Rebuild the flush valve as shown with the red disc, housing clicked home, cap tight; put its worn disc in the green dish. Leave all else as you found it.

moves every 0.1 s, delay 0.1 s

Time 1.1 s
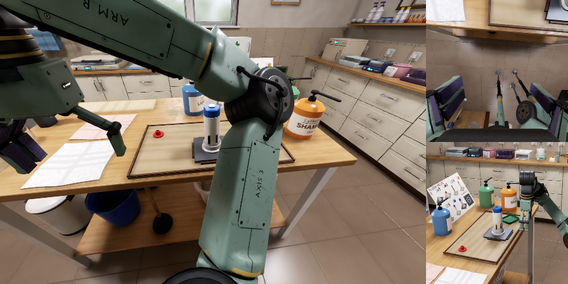C538 R445542296500600500598500519120e522525313

hold
R500497500
R500490500e500491500
R500482500e500482500
R500476500e500477500
R500476500e499477499
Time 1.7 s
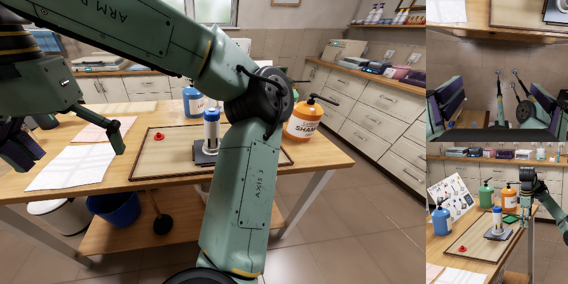C538 R445541296500600500598500519120e522526313

R500477500e499478499
R500483500e501481501
R500491500e502487502
hold
hold
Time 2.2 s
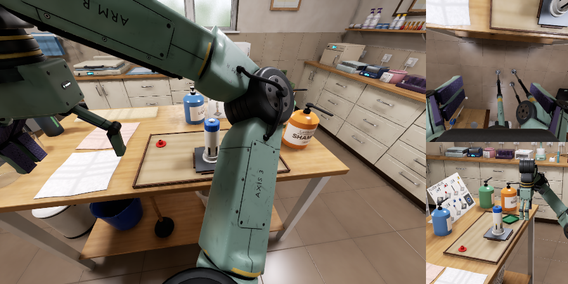C538 R445542296500600500598500519120e522525314

R500500500
hold
R500500500500500500460
R505501507501501500500e507501498
R512503516502502500500e516502495
R521505527503502500500e527505492
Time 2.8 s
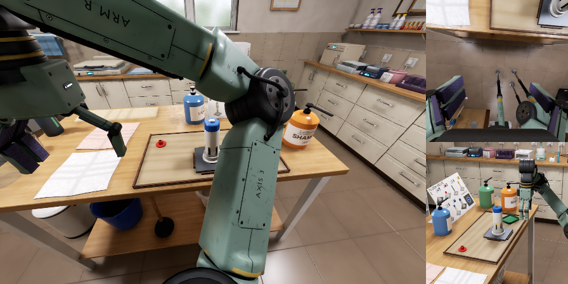C538 R446542297500600501598500518116e523525313

R528507537504503500500e534507490
R532508543505504500500e536509488
R534509544505505501500e534511488
R534508544505504500500e531512489
R533507544506504500500e526511491
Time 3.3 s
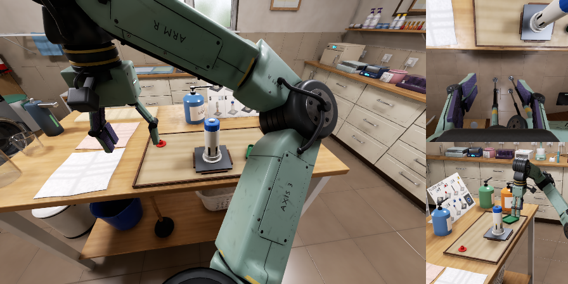C538 R461546316499600507599500512080e540529308

R534508545506504500500e524513492
R533508544506504500500e522509488
R534507545507505500500e521502482
R534506545507505500500e518503485
R534506545506505500500
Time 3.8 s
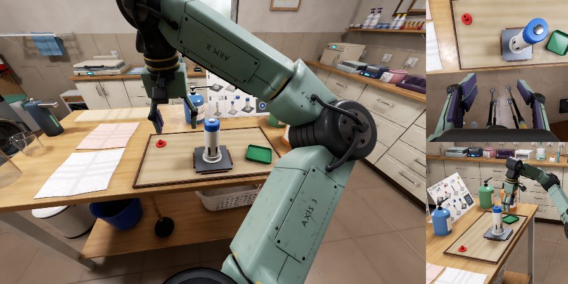C538 R481551342500598518600499503080e554535300

R533506546506505500500
R532507544507505500500
R531508542507505500500
R523510531505503500500
R515511520
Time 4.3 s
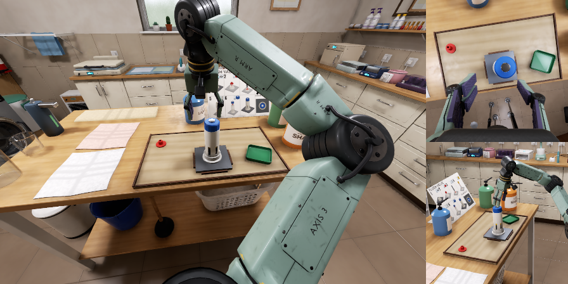C538 R497554363502596527600500495080e559540299

R507507510
R502502504501500500500
hold
hold
hold
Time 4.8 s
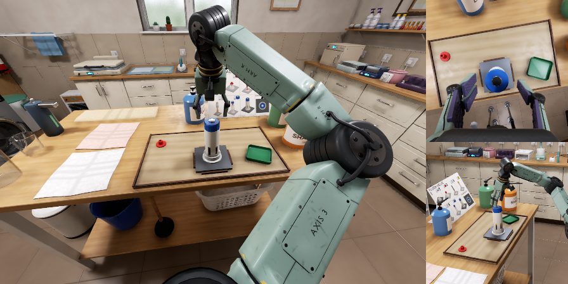C538 R501557369502596529600500494080e560543299

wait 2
R500507503
R500516506500500500490
R500525505
R500530501
R500532500e510512495
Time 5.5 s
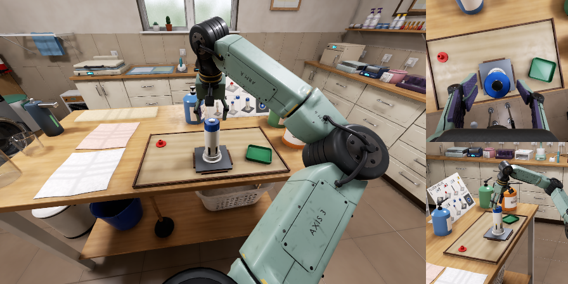C538 R501563370502596529600500494075e561546300

R500529500e509502490
R500523500e507499491
R500515499
R500508500
R500502500
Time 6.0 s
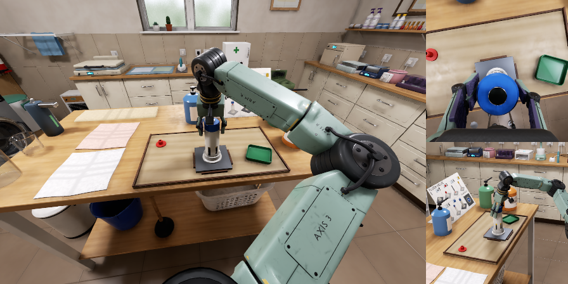C538 R501577370502596529600500494070e565548297

hold
R500499500500500500480
hold
R500500500
hold
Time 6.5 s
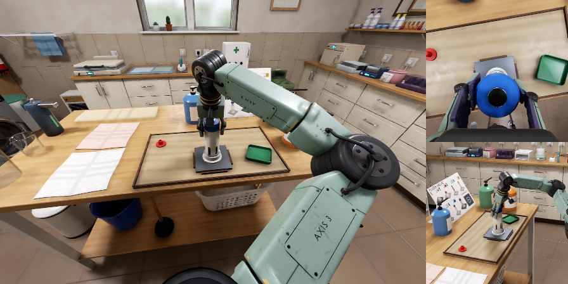C538 R501577370502596529600500494061e565549297

hold
hold
hold
hold
hold
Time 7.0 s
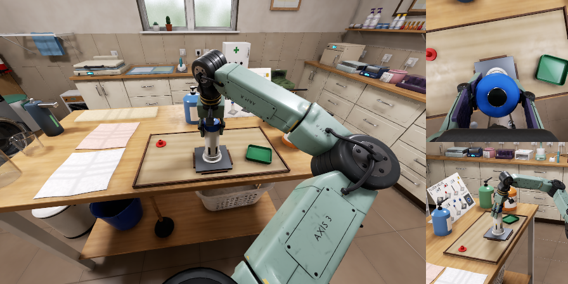C538 R501577370502596529600500494058e565549297

hold
R500490500
R500479500
R500463499
R500454500
R500449500
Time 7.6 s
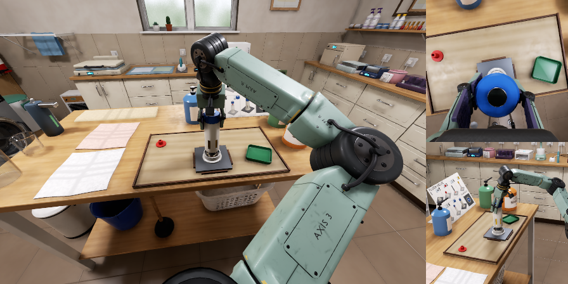C538 R501566370502596529600500494058e563545297

R500448500
R500449500
R500452501
R501461507
R501471515
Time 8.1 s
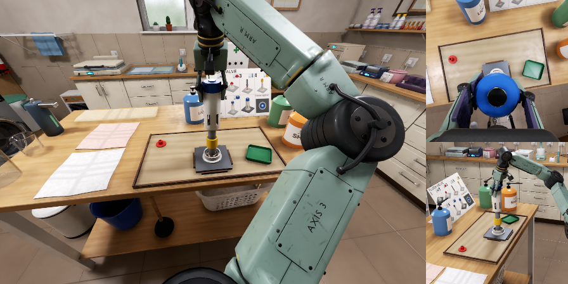C538 R502538371502596529600500494058e552529298

R503481531
R505489544
R505498550
R505507550
R505522544
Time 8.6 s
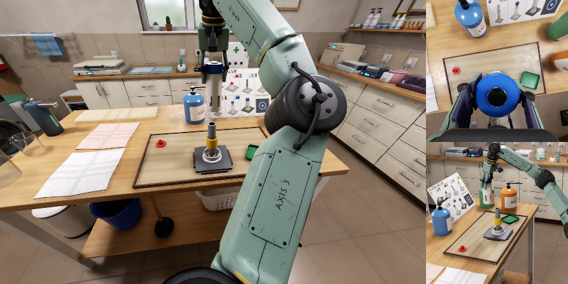C538 R504533391501596528600500494058e538526307

R504535536
R503545527
R502550518
R502552511
R501552507
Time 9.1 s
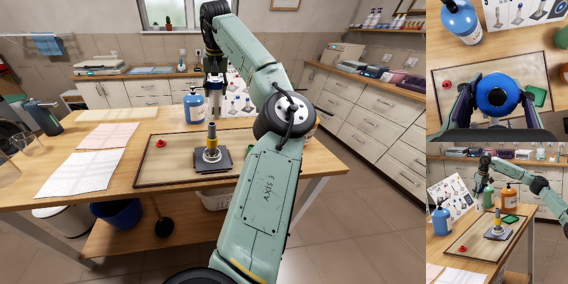C538 R505554406502596529600499494058e536536315

R501551504500500501500
R500549502
R500542500
R500531500
R499521500
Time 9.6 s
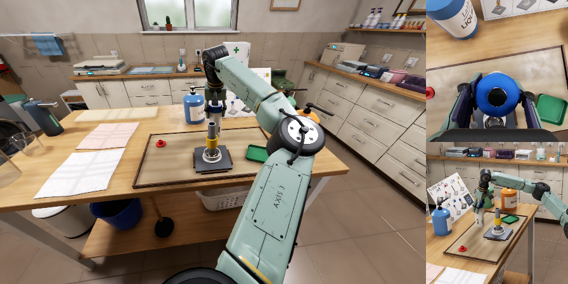C538 R506579407502596530600500494058e546549315

R500514499
R500507499
R500502500
hold
hold
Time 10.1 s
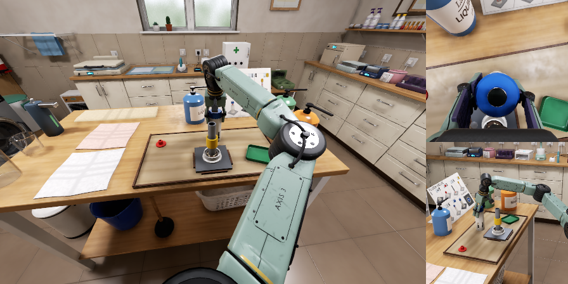C538 R506585408502596529600500494058e548552315

R500500500500500500514
hold
hold
hold
hold
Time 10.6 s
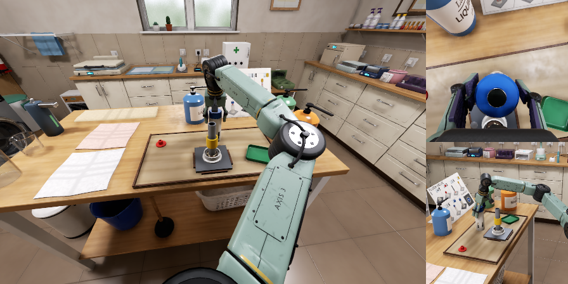C538 R506585407502596529600500494072e548552315

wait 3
R500491500
R500480500
R500467500
R500459499
R499457496
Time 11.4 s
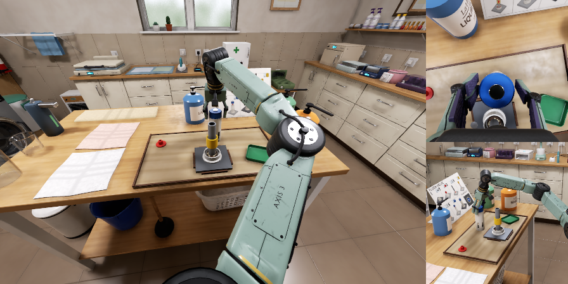C538 R506577408502596529600500494072e546548315

R498463489
R498472475
R497482461500500500480
R495491453e528497477
R495497451e528501477
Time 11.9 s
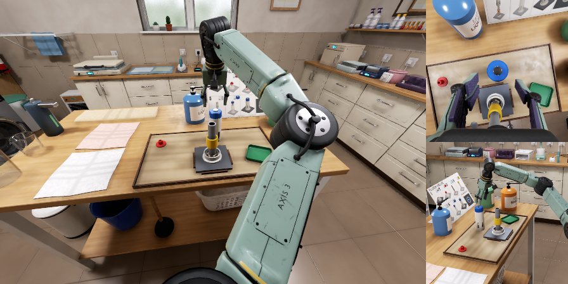C538 R504559397502595530600500494072e547539310

R495503451
R495507453
R496513464
R498519478
R499528489
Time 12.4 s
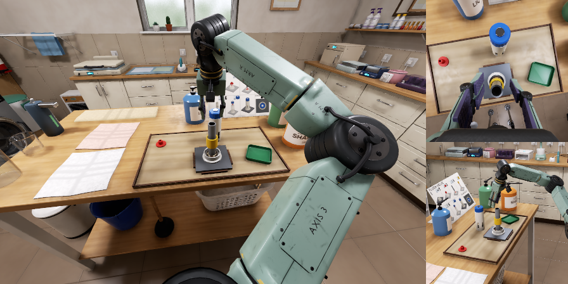C538 R502561373502595530600500494052e560540298

R499532497499500500492
R500528500
R500519500
R500509499
R500503500
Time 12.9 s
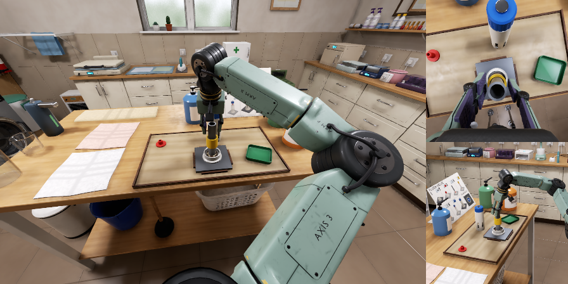C538 R501574371502595530600500494044e564547297

hold
R500500500500500500479
hold
hold
hold
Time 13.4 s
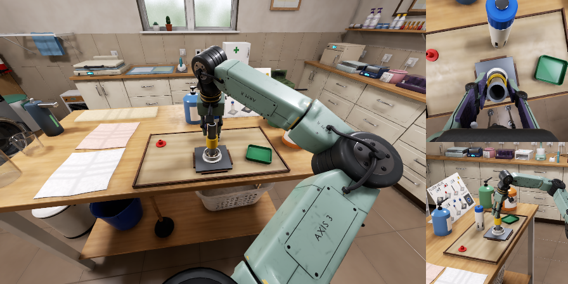C538 R501575370502596530600500494036e564547297

hold
hold
hold
hold
hold
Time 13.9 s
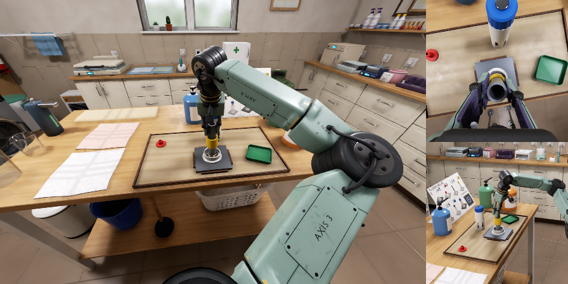C538 R501575370502596530600500494030e564547297

hold
R500490500
R500479500
R499471500
R497470499
R485474496
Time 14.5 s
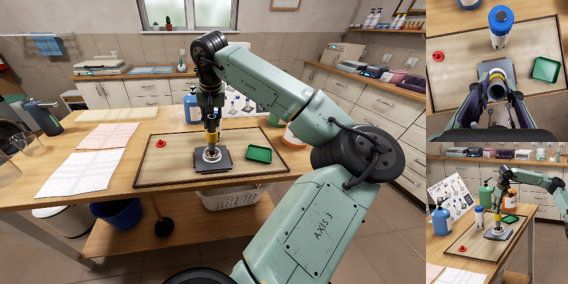C538 R501564370502596529600500494030e561542297

R471482492
R458490489
R453498488
R452510487500500501500
R457522488
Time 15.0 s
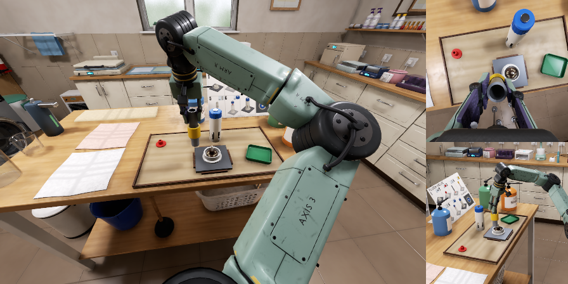C538 R482560366502595530600499494030e553536302

R470535492
R483542495
R492540498
R497532499
R500521500
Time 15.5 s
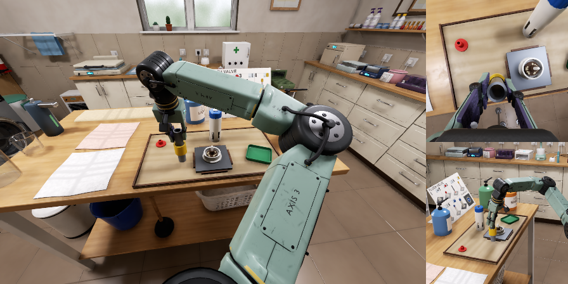C538 R470579363502596530600500494030e549540308

R501513500
hold
R500502500
hold
hold
R500500500500500500514
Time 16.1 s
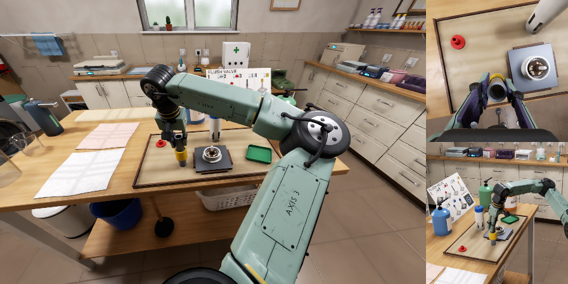C538 R470584363501596530600500494030e551543309

hold
hold
hold
hold
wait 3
R500490500
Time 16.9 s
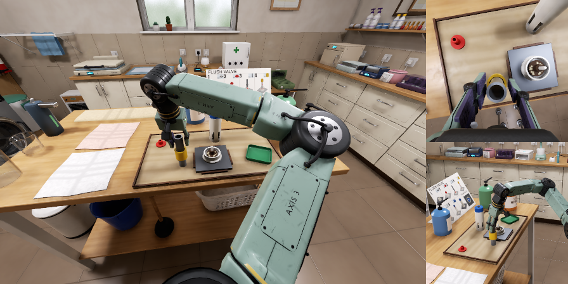C538 R470584363501596530600500494044e551543309

R500478500
R500469500
R502466501
R512471503499500500500
R524479506497500500489
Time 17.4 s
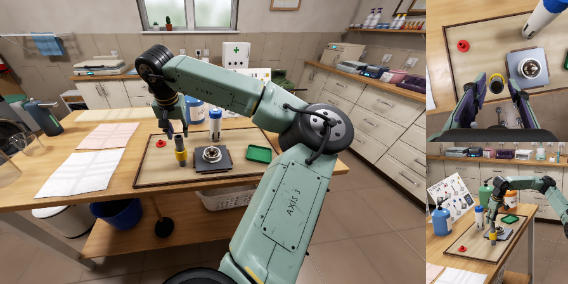C538 R471572363501596530600501494044e549538308

R534489508491500500500
R540497510486500500500
R545506511483500500500
R543516510484500501500
R536530509488500500500
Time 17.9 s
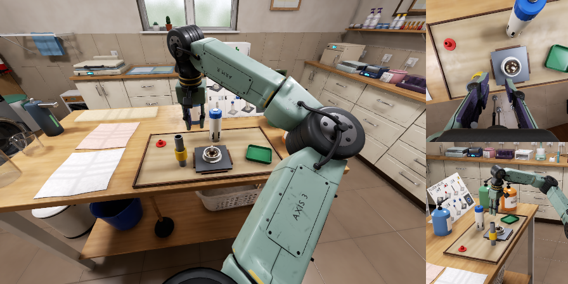C538 R489567367500599511600500494033e552540306

R525542507
R514549504499500499500e515512492
R507549501e513509492
R503541500500500500500e510513496
R500533500e507514499
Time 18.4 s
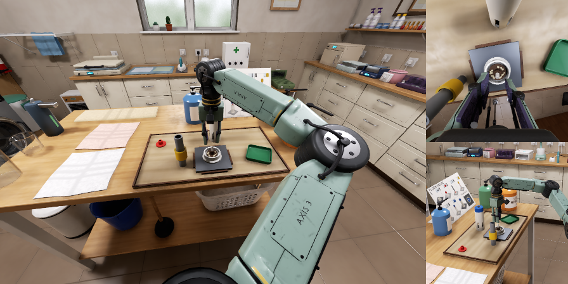C538 R501589370500600500600500494033e559549304

R499523500
R500513500
hold
R500502500
hold
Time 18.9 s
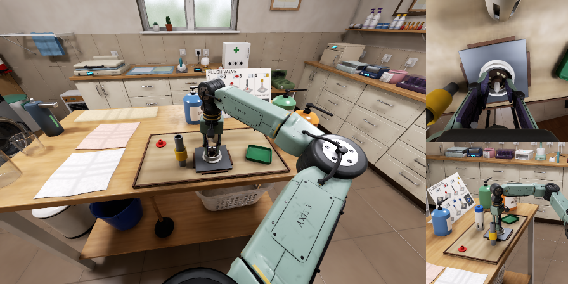C538 R501600370500600500600500494033e561554304

R500500500500500500483
hold
hold
hold
hold
hold
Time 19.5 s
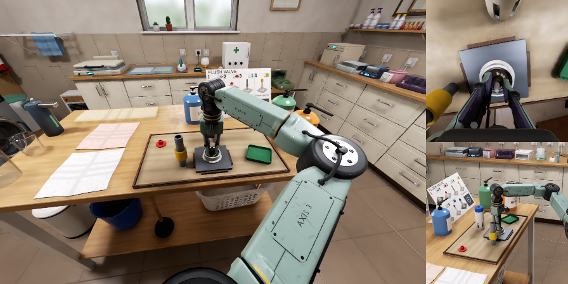C538 R501600370500600500600500494020e561554304

hold
hold
R500490500
R500480500
R500471500
R501469500
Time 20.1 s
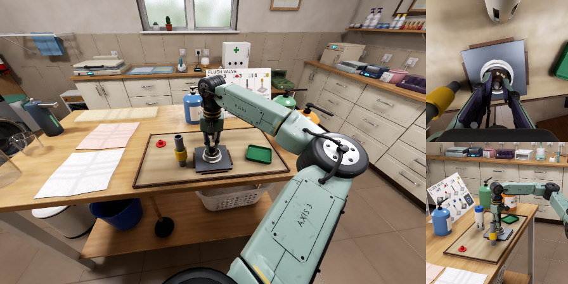C538 R501596370500600500600500494020e561552304

R507473501
R516479502
R531487503
R543493505
R550497506
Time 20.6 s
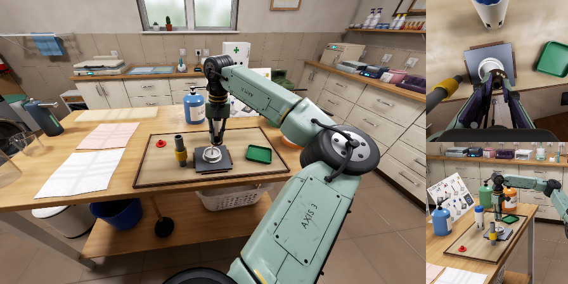C538 R511583371500600500600500494020e563548299

R553499506
R553500506
R552503506
R550509506
R547518505
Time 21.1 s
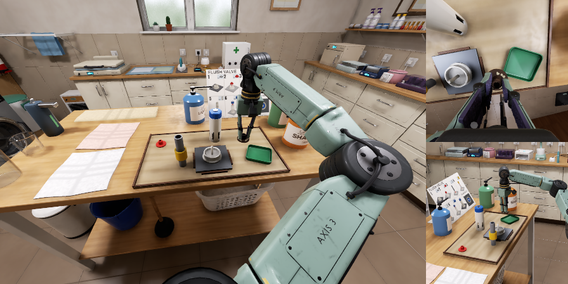C538 R536583373499600500600501494020e568550294

R537530504
R527539503
R515540502
R506534501
R501525500
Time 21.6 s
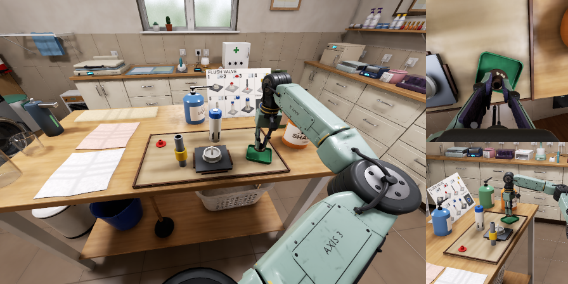C538 R555601375500600500600500494020e574561289

R499516499
R500507500
hold
hold
hold
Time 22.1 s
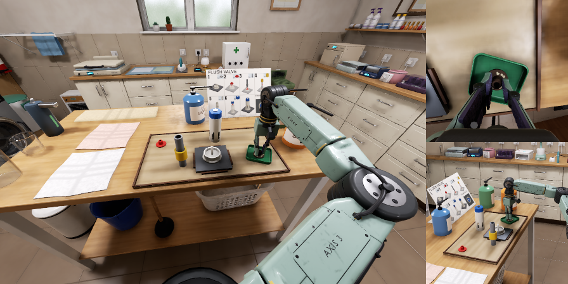C538 R555607375500600500600500494020e575563289

R500500500500500500514
hold
hold
hold
hold
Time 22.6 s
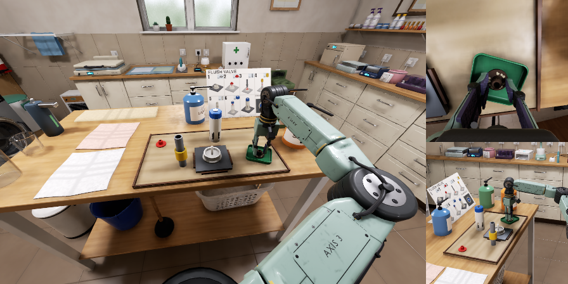C538 R555607375500600500600500494034e575563289

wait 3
R499489500500500500504
R498477500
R491466501
R482460503
R468466506
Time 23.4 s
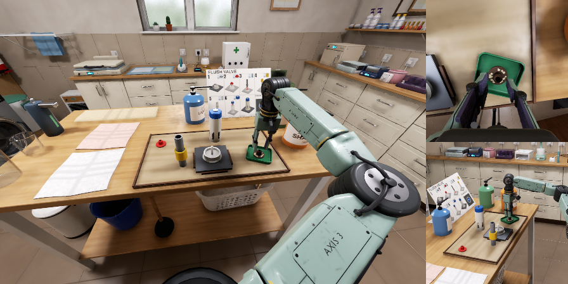C538 R553598375500600500600500494038e573558290

R456475508
R449487509
R445494510
R447499510
R446500510
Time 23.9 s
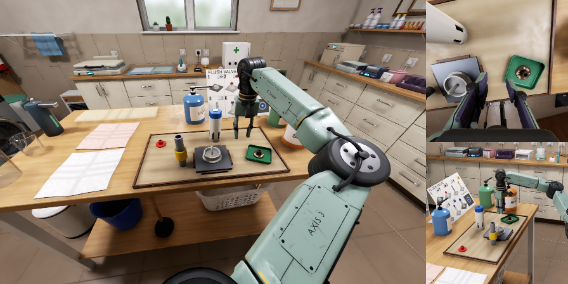C538 R530586380500600500600500494038e564551300

R445500509
R446500509
R446500509
R445500510
R446500510
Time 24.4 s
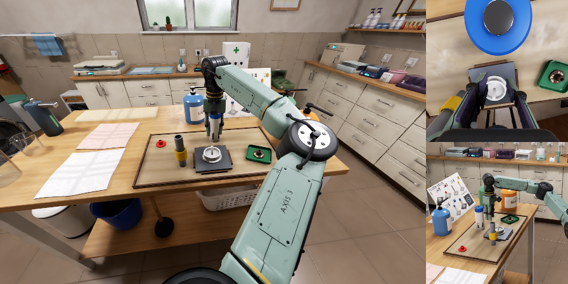C538 R501586385500600500600500494038e549550313

R447500509
R446500509
R446500509
R447500509
R447501509
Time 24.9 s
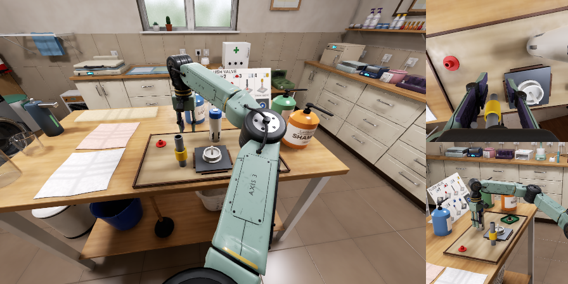C538 R472586391500600500600500494038e528549324

R446503510
R449507509
R454517508
R461524507
R476525505
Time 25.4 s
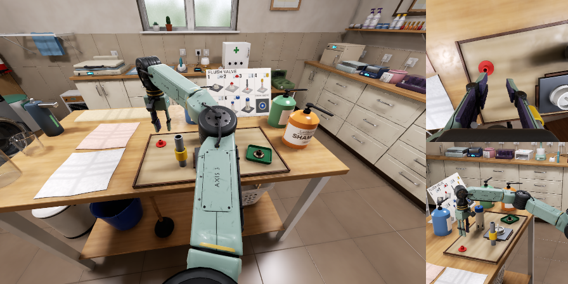C538 R442591396500600499600500494038e498552331

R490521502
R499512501
R500504501
hold
hold
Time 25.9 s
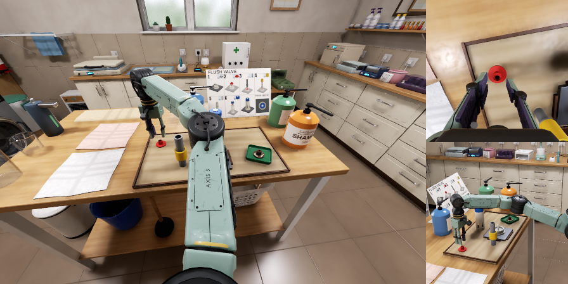C538 R437598397500600500600500494038e497555332

hold
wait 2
R501507499
R502514499
R502517500
R501517500
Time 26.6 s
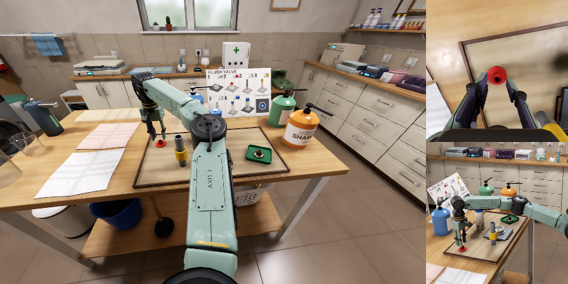C538 R438602397500600500600500494038e499556332

R500514500
R500510500
R500505500
hold
hold
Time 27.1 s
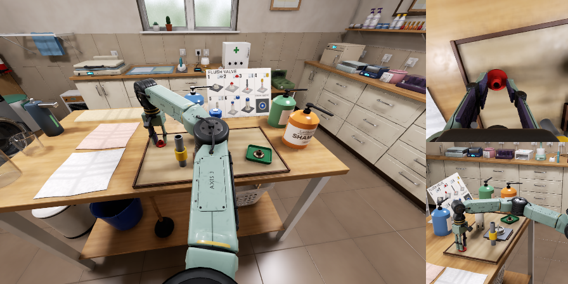C538 R438608397500600500600500494038e501560333

R500500500500500500478
hold
hold
hold
hold
hold
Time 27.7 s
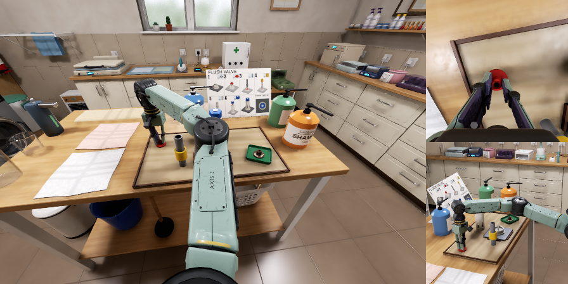C538 R438608397500600500600500494020e501560333

hold
hold
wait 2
R500490500
R500478500
R503465499
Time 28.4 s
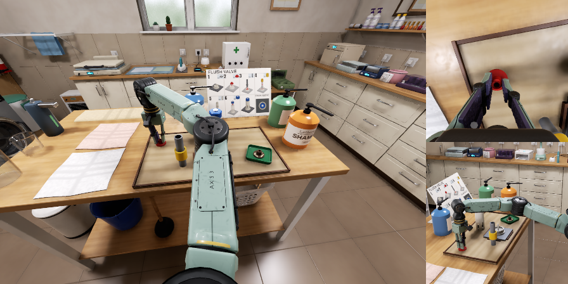C538 R438605397500600500600500494020e500559333

R508458496
R520458492
R531465487
R540477484
R547486481
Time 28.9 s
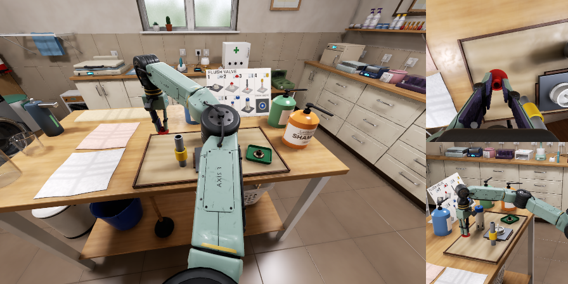C538 R448585393500600501600500494020e506549330

R550494480
R550498479
R549501480
R550501480e546498478
R550501479
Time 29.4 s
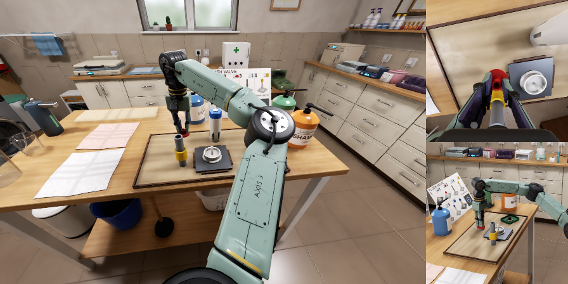C538 R474582381500600501600500494020e533547321

R548501480
R547504481
R544506482
R531508487
R518509493
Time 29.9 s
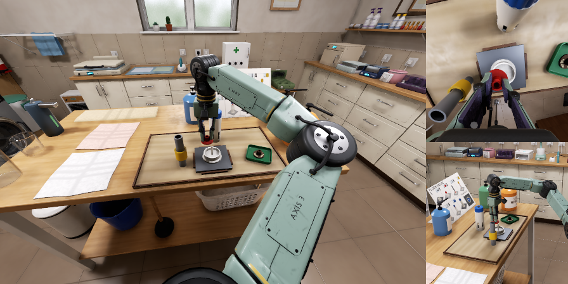C538 R498584371500600501600500494020e555548307

R508507497499501499500
hold
hold
R500500500
R500501500
R501506500
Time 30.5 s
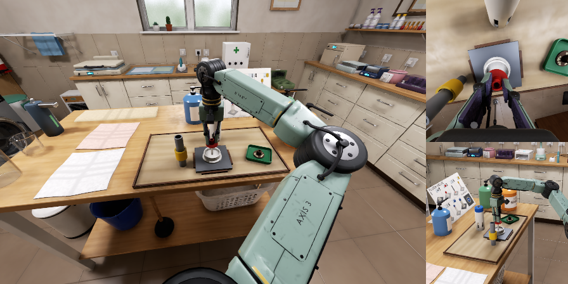C538 R501586370500600500600500493020e559549305

R501512500500499500500
R500515500
R500516500
R500518500
R500520500
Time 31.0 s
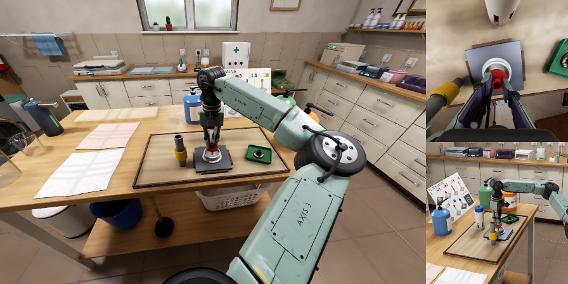C538 R501592370500600500600500494020e560552304

R500518500
R500513500
R500506500
hold
hold
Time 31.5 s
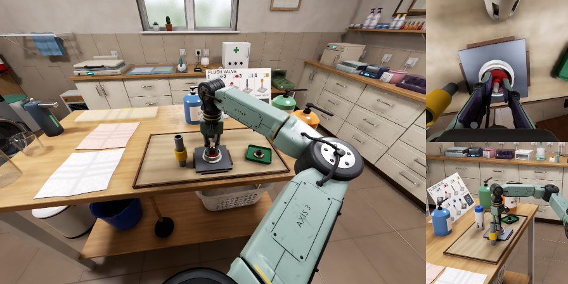C538 R502600370500600500600500494020e561556305

R500500500500500500512
hold
hold
hold
hold
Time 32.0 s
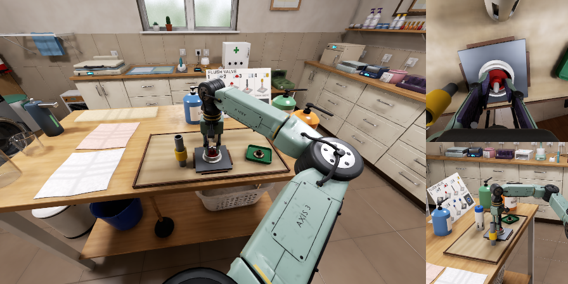C538 R502600370500600500600500494032e561556305

hold
R500490500500500500518
R500478500
R499465499
R497456500
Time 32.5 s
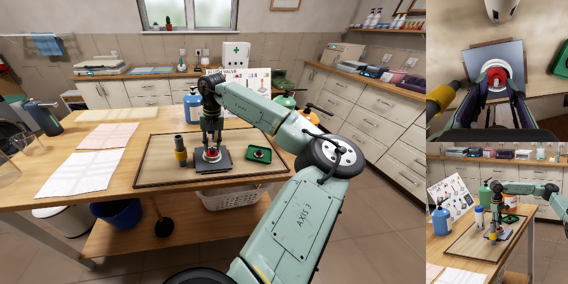C538 R502594370500600500600500494039e561554304

R493452498
R488451497501500500500
R479458495505500500500
R470468493509500500500
R460480490513500499500
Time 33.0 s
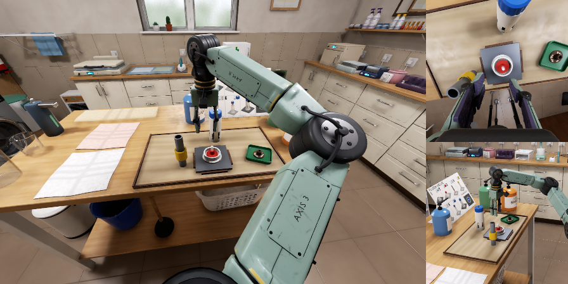C538 R494570368500600505600500494050e554542305

R455492489515500499500
R457500490515500500500
R463505492512500500500e492497505
R474510494507500500500e492508511
R485512496e495511511
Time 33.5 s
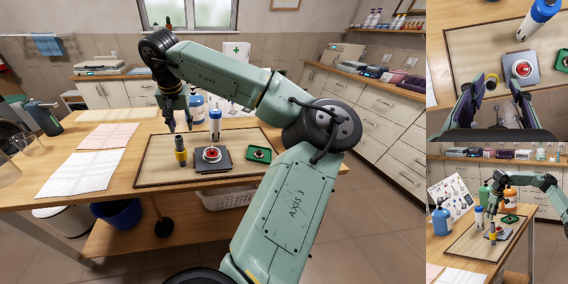C538 R473567363502596529600499494050e549536306

R493508498
hold
hold
hold
R500509500
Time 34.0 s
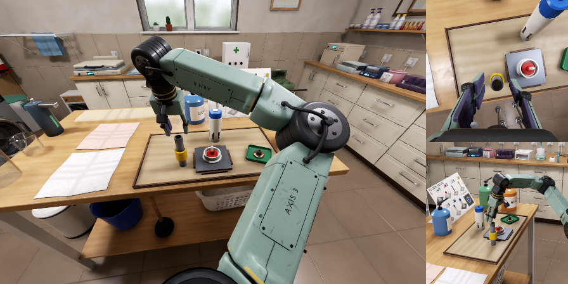C538 R470570362502595530600500494050e548538309

R500518500500500500493
R500525501
R500528500
R500522500
R500515500
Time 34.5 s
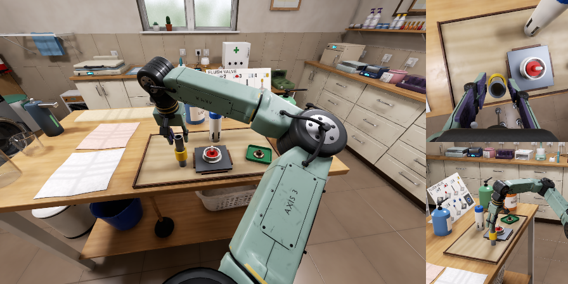C538 R470581362502596529600500494043e549543309

R500508500
hold
hold
R500500499500500500480
hold
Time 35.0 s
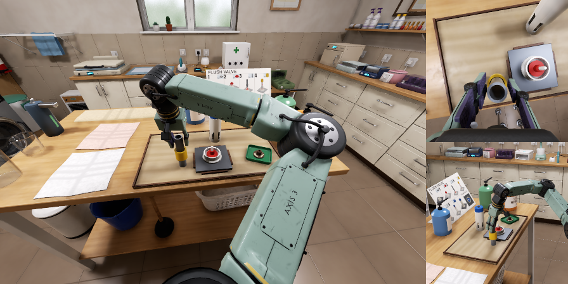C538 R470584363502595530600500494043e550545310

R500500500
hold
hold
hold
hold
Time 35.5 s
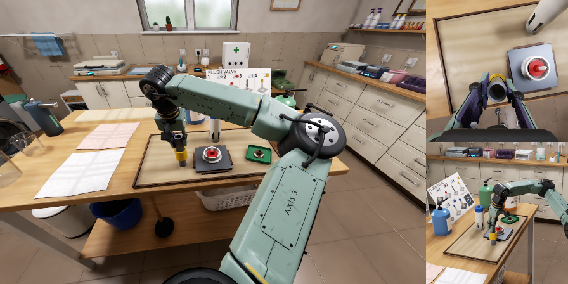C538 R470584362502595530600500494030e550545310

R500500500500500500504
hold
hold
hold
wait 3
R500490500
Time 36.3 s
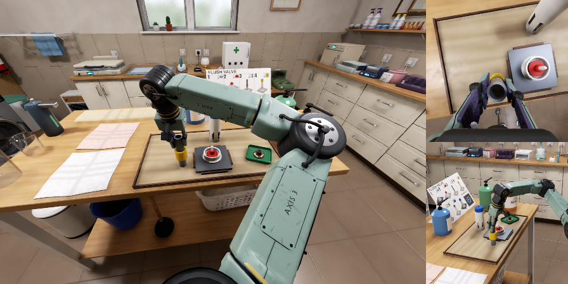C538 R470584362502595530600500494030e550545310

R501479500
R502465501
R506457502
R516457504
R528462507
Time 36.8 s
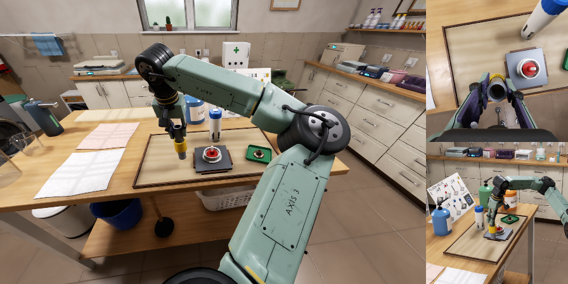C538 R471571363502595530600500494030e549539308

R540474511
R546488513
R548499513500500500500
R543504511
R530508508
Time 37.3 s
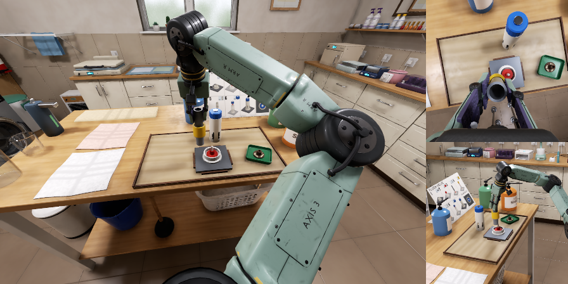C538 R494560369501596529600501494030e559540299

R517510505
R508507502
R503502501
hold
hold
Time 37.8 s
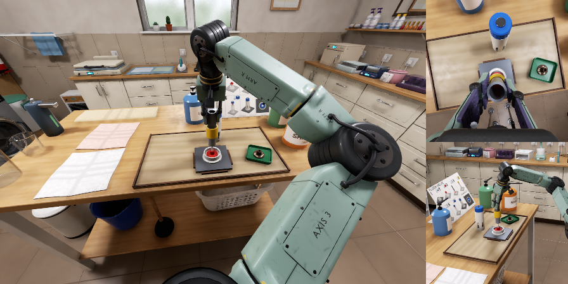C538 R501563371502596530600500494030e561543298

R500508500
R500515499
R500518499
R499517500
R499515500
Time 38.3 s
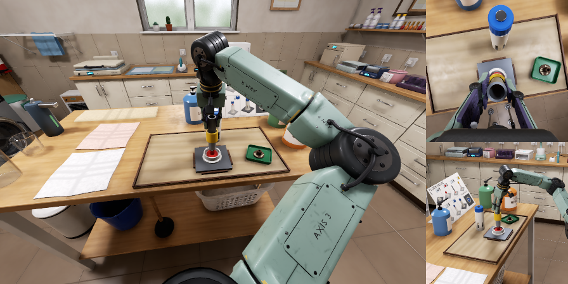C538 R501569370502595530600500494030e563545298

R500512500
R500511500
R500510500
R500506500
hold
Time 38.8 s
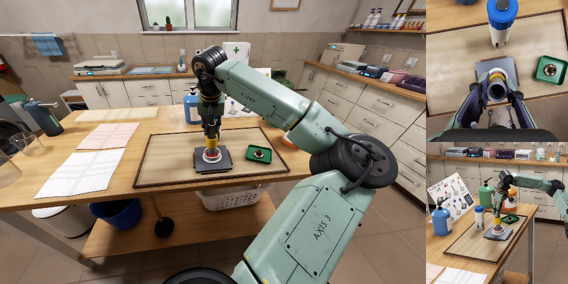C538 R501575370502596530600500494030e564549298

hold
R500500499500500500514
hold
R500500500
hold
hold
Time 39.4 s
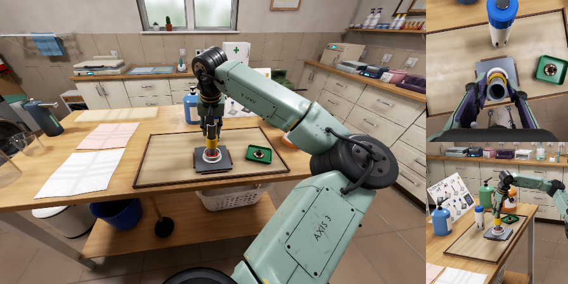C538 R501575370502595530600500494043e565549297

hold
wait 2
R500491500500500500536
R500481500
R500473500
R500469502
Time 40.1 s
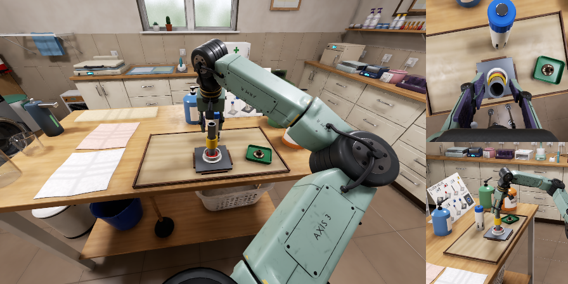C538 R501570370502596530600500494054e564547298

R502474512
R502481523
R504489537
R505494545
R506499549
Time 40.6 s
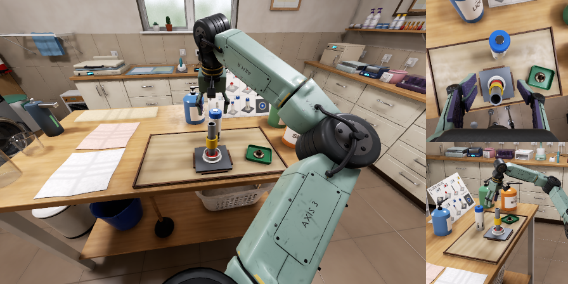C538 R503559382501596529600500494080e556541302

R505503549
R505508546
R504513540
R503515527
R502515514
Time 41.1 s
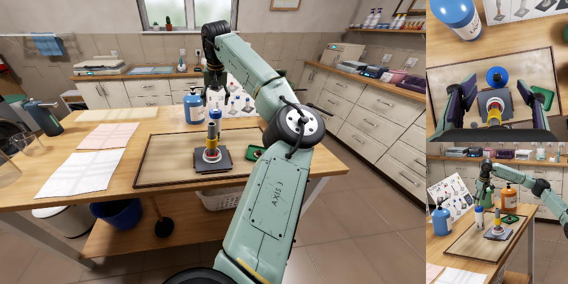C538 R505563405501596528600500494080e542542314

R501509505
hold
R500500500
hold
R500502500
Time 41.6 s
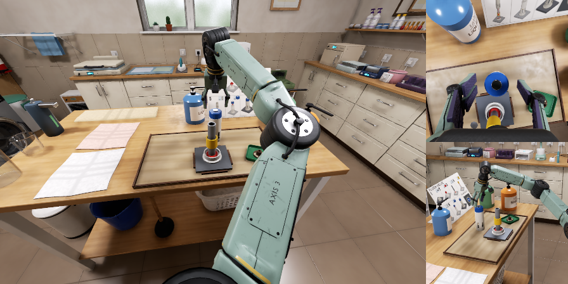C538 R506566408502596530600500494080e542544316

R500508500
R500515500500501500490
R499523500
R500529500
R500530500
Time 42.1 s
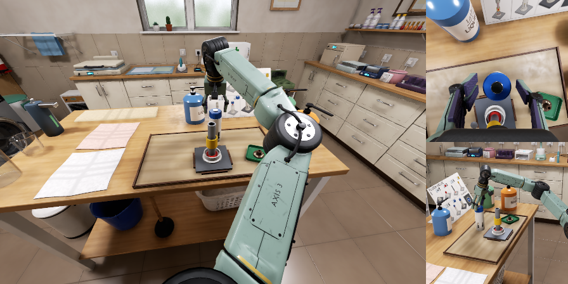C538 R506574408502595530600500493072e544547315

R500527500
R500520500
R500514500
R500507500
hold
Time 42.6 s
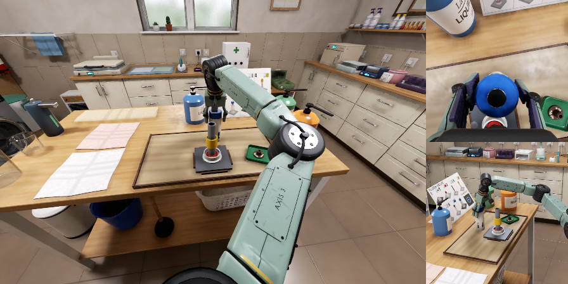C538 R506585408502595530600500493070e548553315

hold
R500500500499499500480
hold
R499500500500500500500
hold
hold
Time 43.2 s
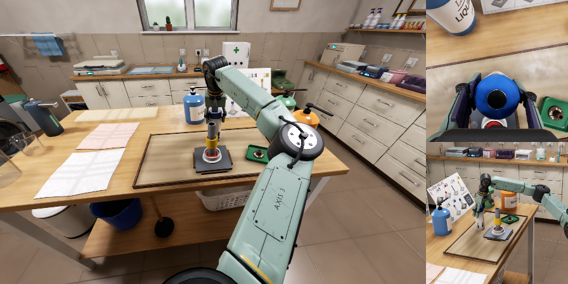C538 R506585408502596529600500494059e548553315

hold
hold
hold
hold
hold
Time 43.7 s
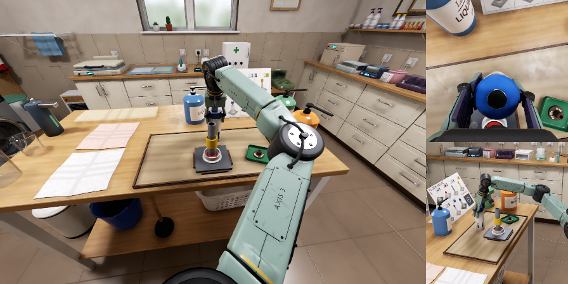C538 R506585408502596529600500494058e548553315

R500489500
R500477500
R500462499
R500451499
R500445497
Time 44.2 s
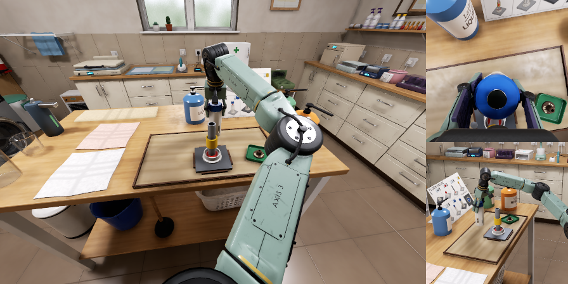C538 R506574408502596529600500494058e545549315

R500444495
R499446491
R498446487
R498450478
R497458469
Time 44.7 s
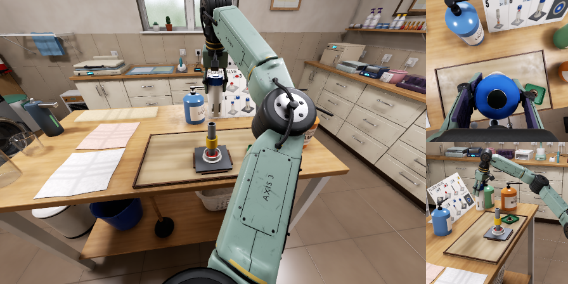C538 R505544403501596529600500494058e535534314

R496471459e516488482
R495485451
R495497450
R496503452
R496508462
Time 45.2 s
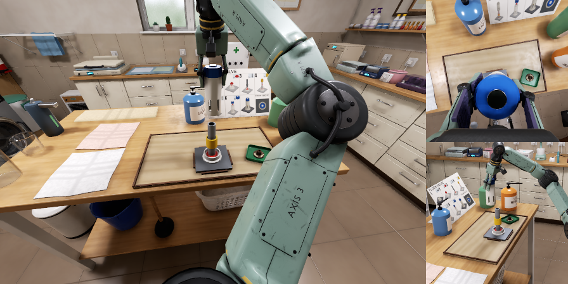C538 R502534379502595530600500494058e544528303

R498510478
R499508490
hold
hold
hold
R499510500
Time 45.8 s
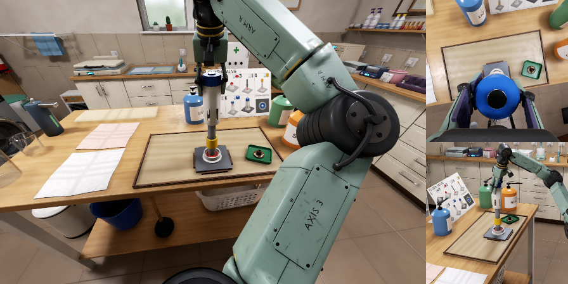C538 R501537370502596529600500494058e551529298

R499520500
R500530500
R501534500
R500531500
R499526500
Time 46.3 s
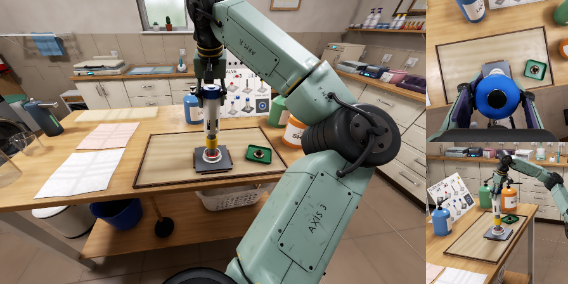C538 R501549371502596529600500494058e556535298

R500525500
R501526500
R500529499
R500531499
R500528500
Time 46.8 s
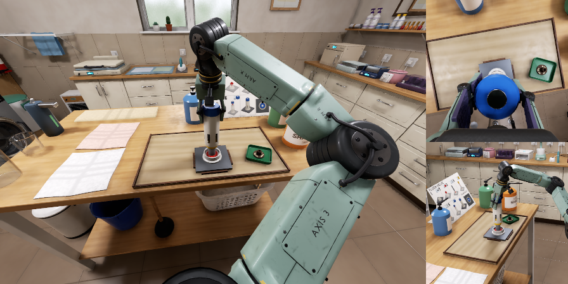C538 R501564370502596529600500494058e561543298

R500522500
R500517500
R500514499
R500512500
R500512500
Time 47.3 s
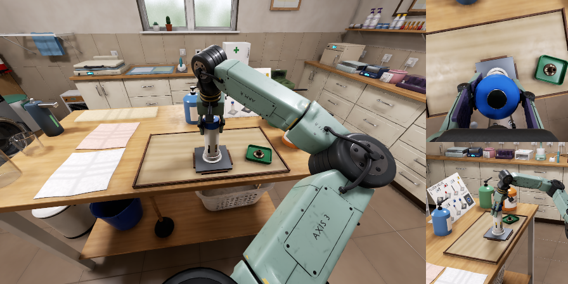C538 R501576370502596529600500494058e564549298

R500512500
R500514499
R500515500
hold
hold
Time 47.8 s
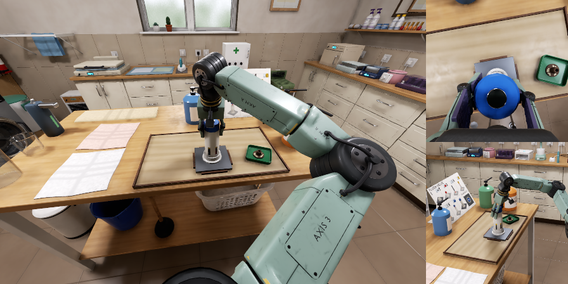C538 R501578371502595531600500494058e565551298

R499508500
R499504500498500500516
R499503500
hold
hold
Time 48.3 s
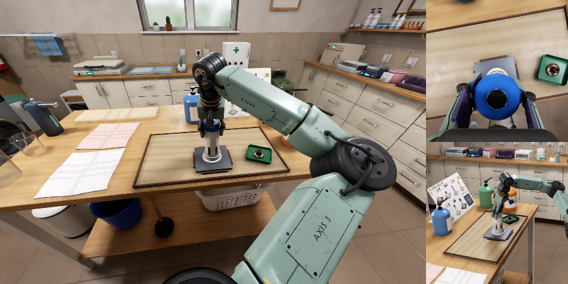C538 R501579371502595530600500494062e565551298

hold
hold
R500498500500500500540
R500489500500500500540
R500477499500500500540
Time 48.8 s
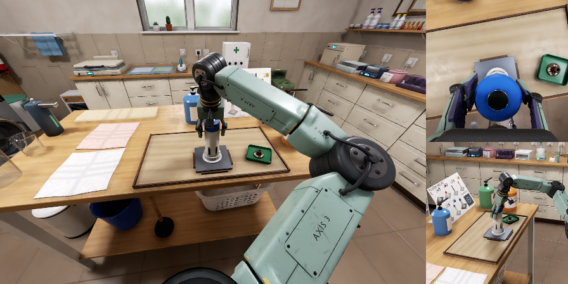C538 R501579371502596529600500494075e565551298

R500464496500500500539
R500456491
R499456478
R498464464
R498471456
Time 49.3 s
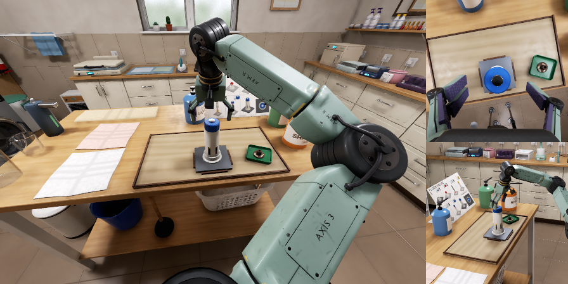C538 R501560366501596529600501494114e562541296

R498477457
R499483465
R500490476
R500496488
hold
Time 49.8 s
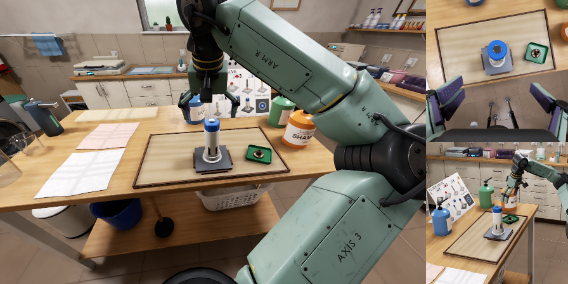C538 R500548347501595530600500494120e565536287

hold
hold
R500500500
hold
hold
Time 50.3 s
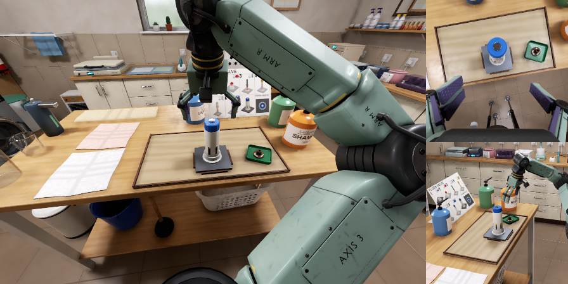C538 R500548346502596530600500494120e565536287

hold
hold
hold
hold
hold
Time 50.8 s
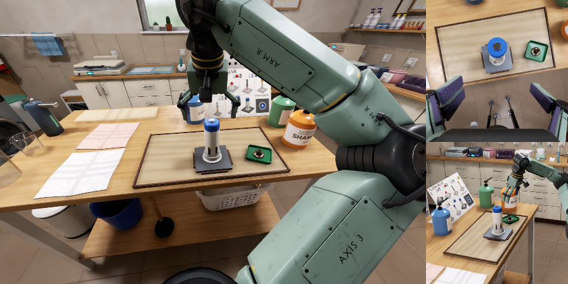C538 R500548346502596529600500494120e565536287

done
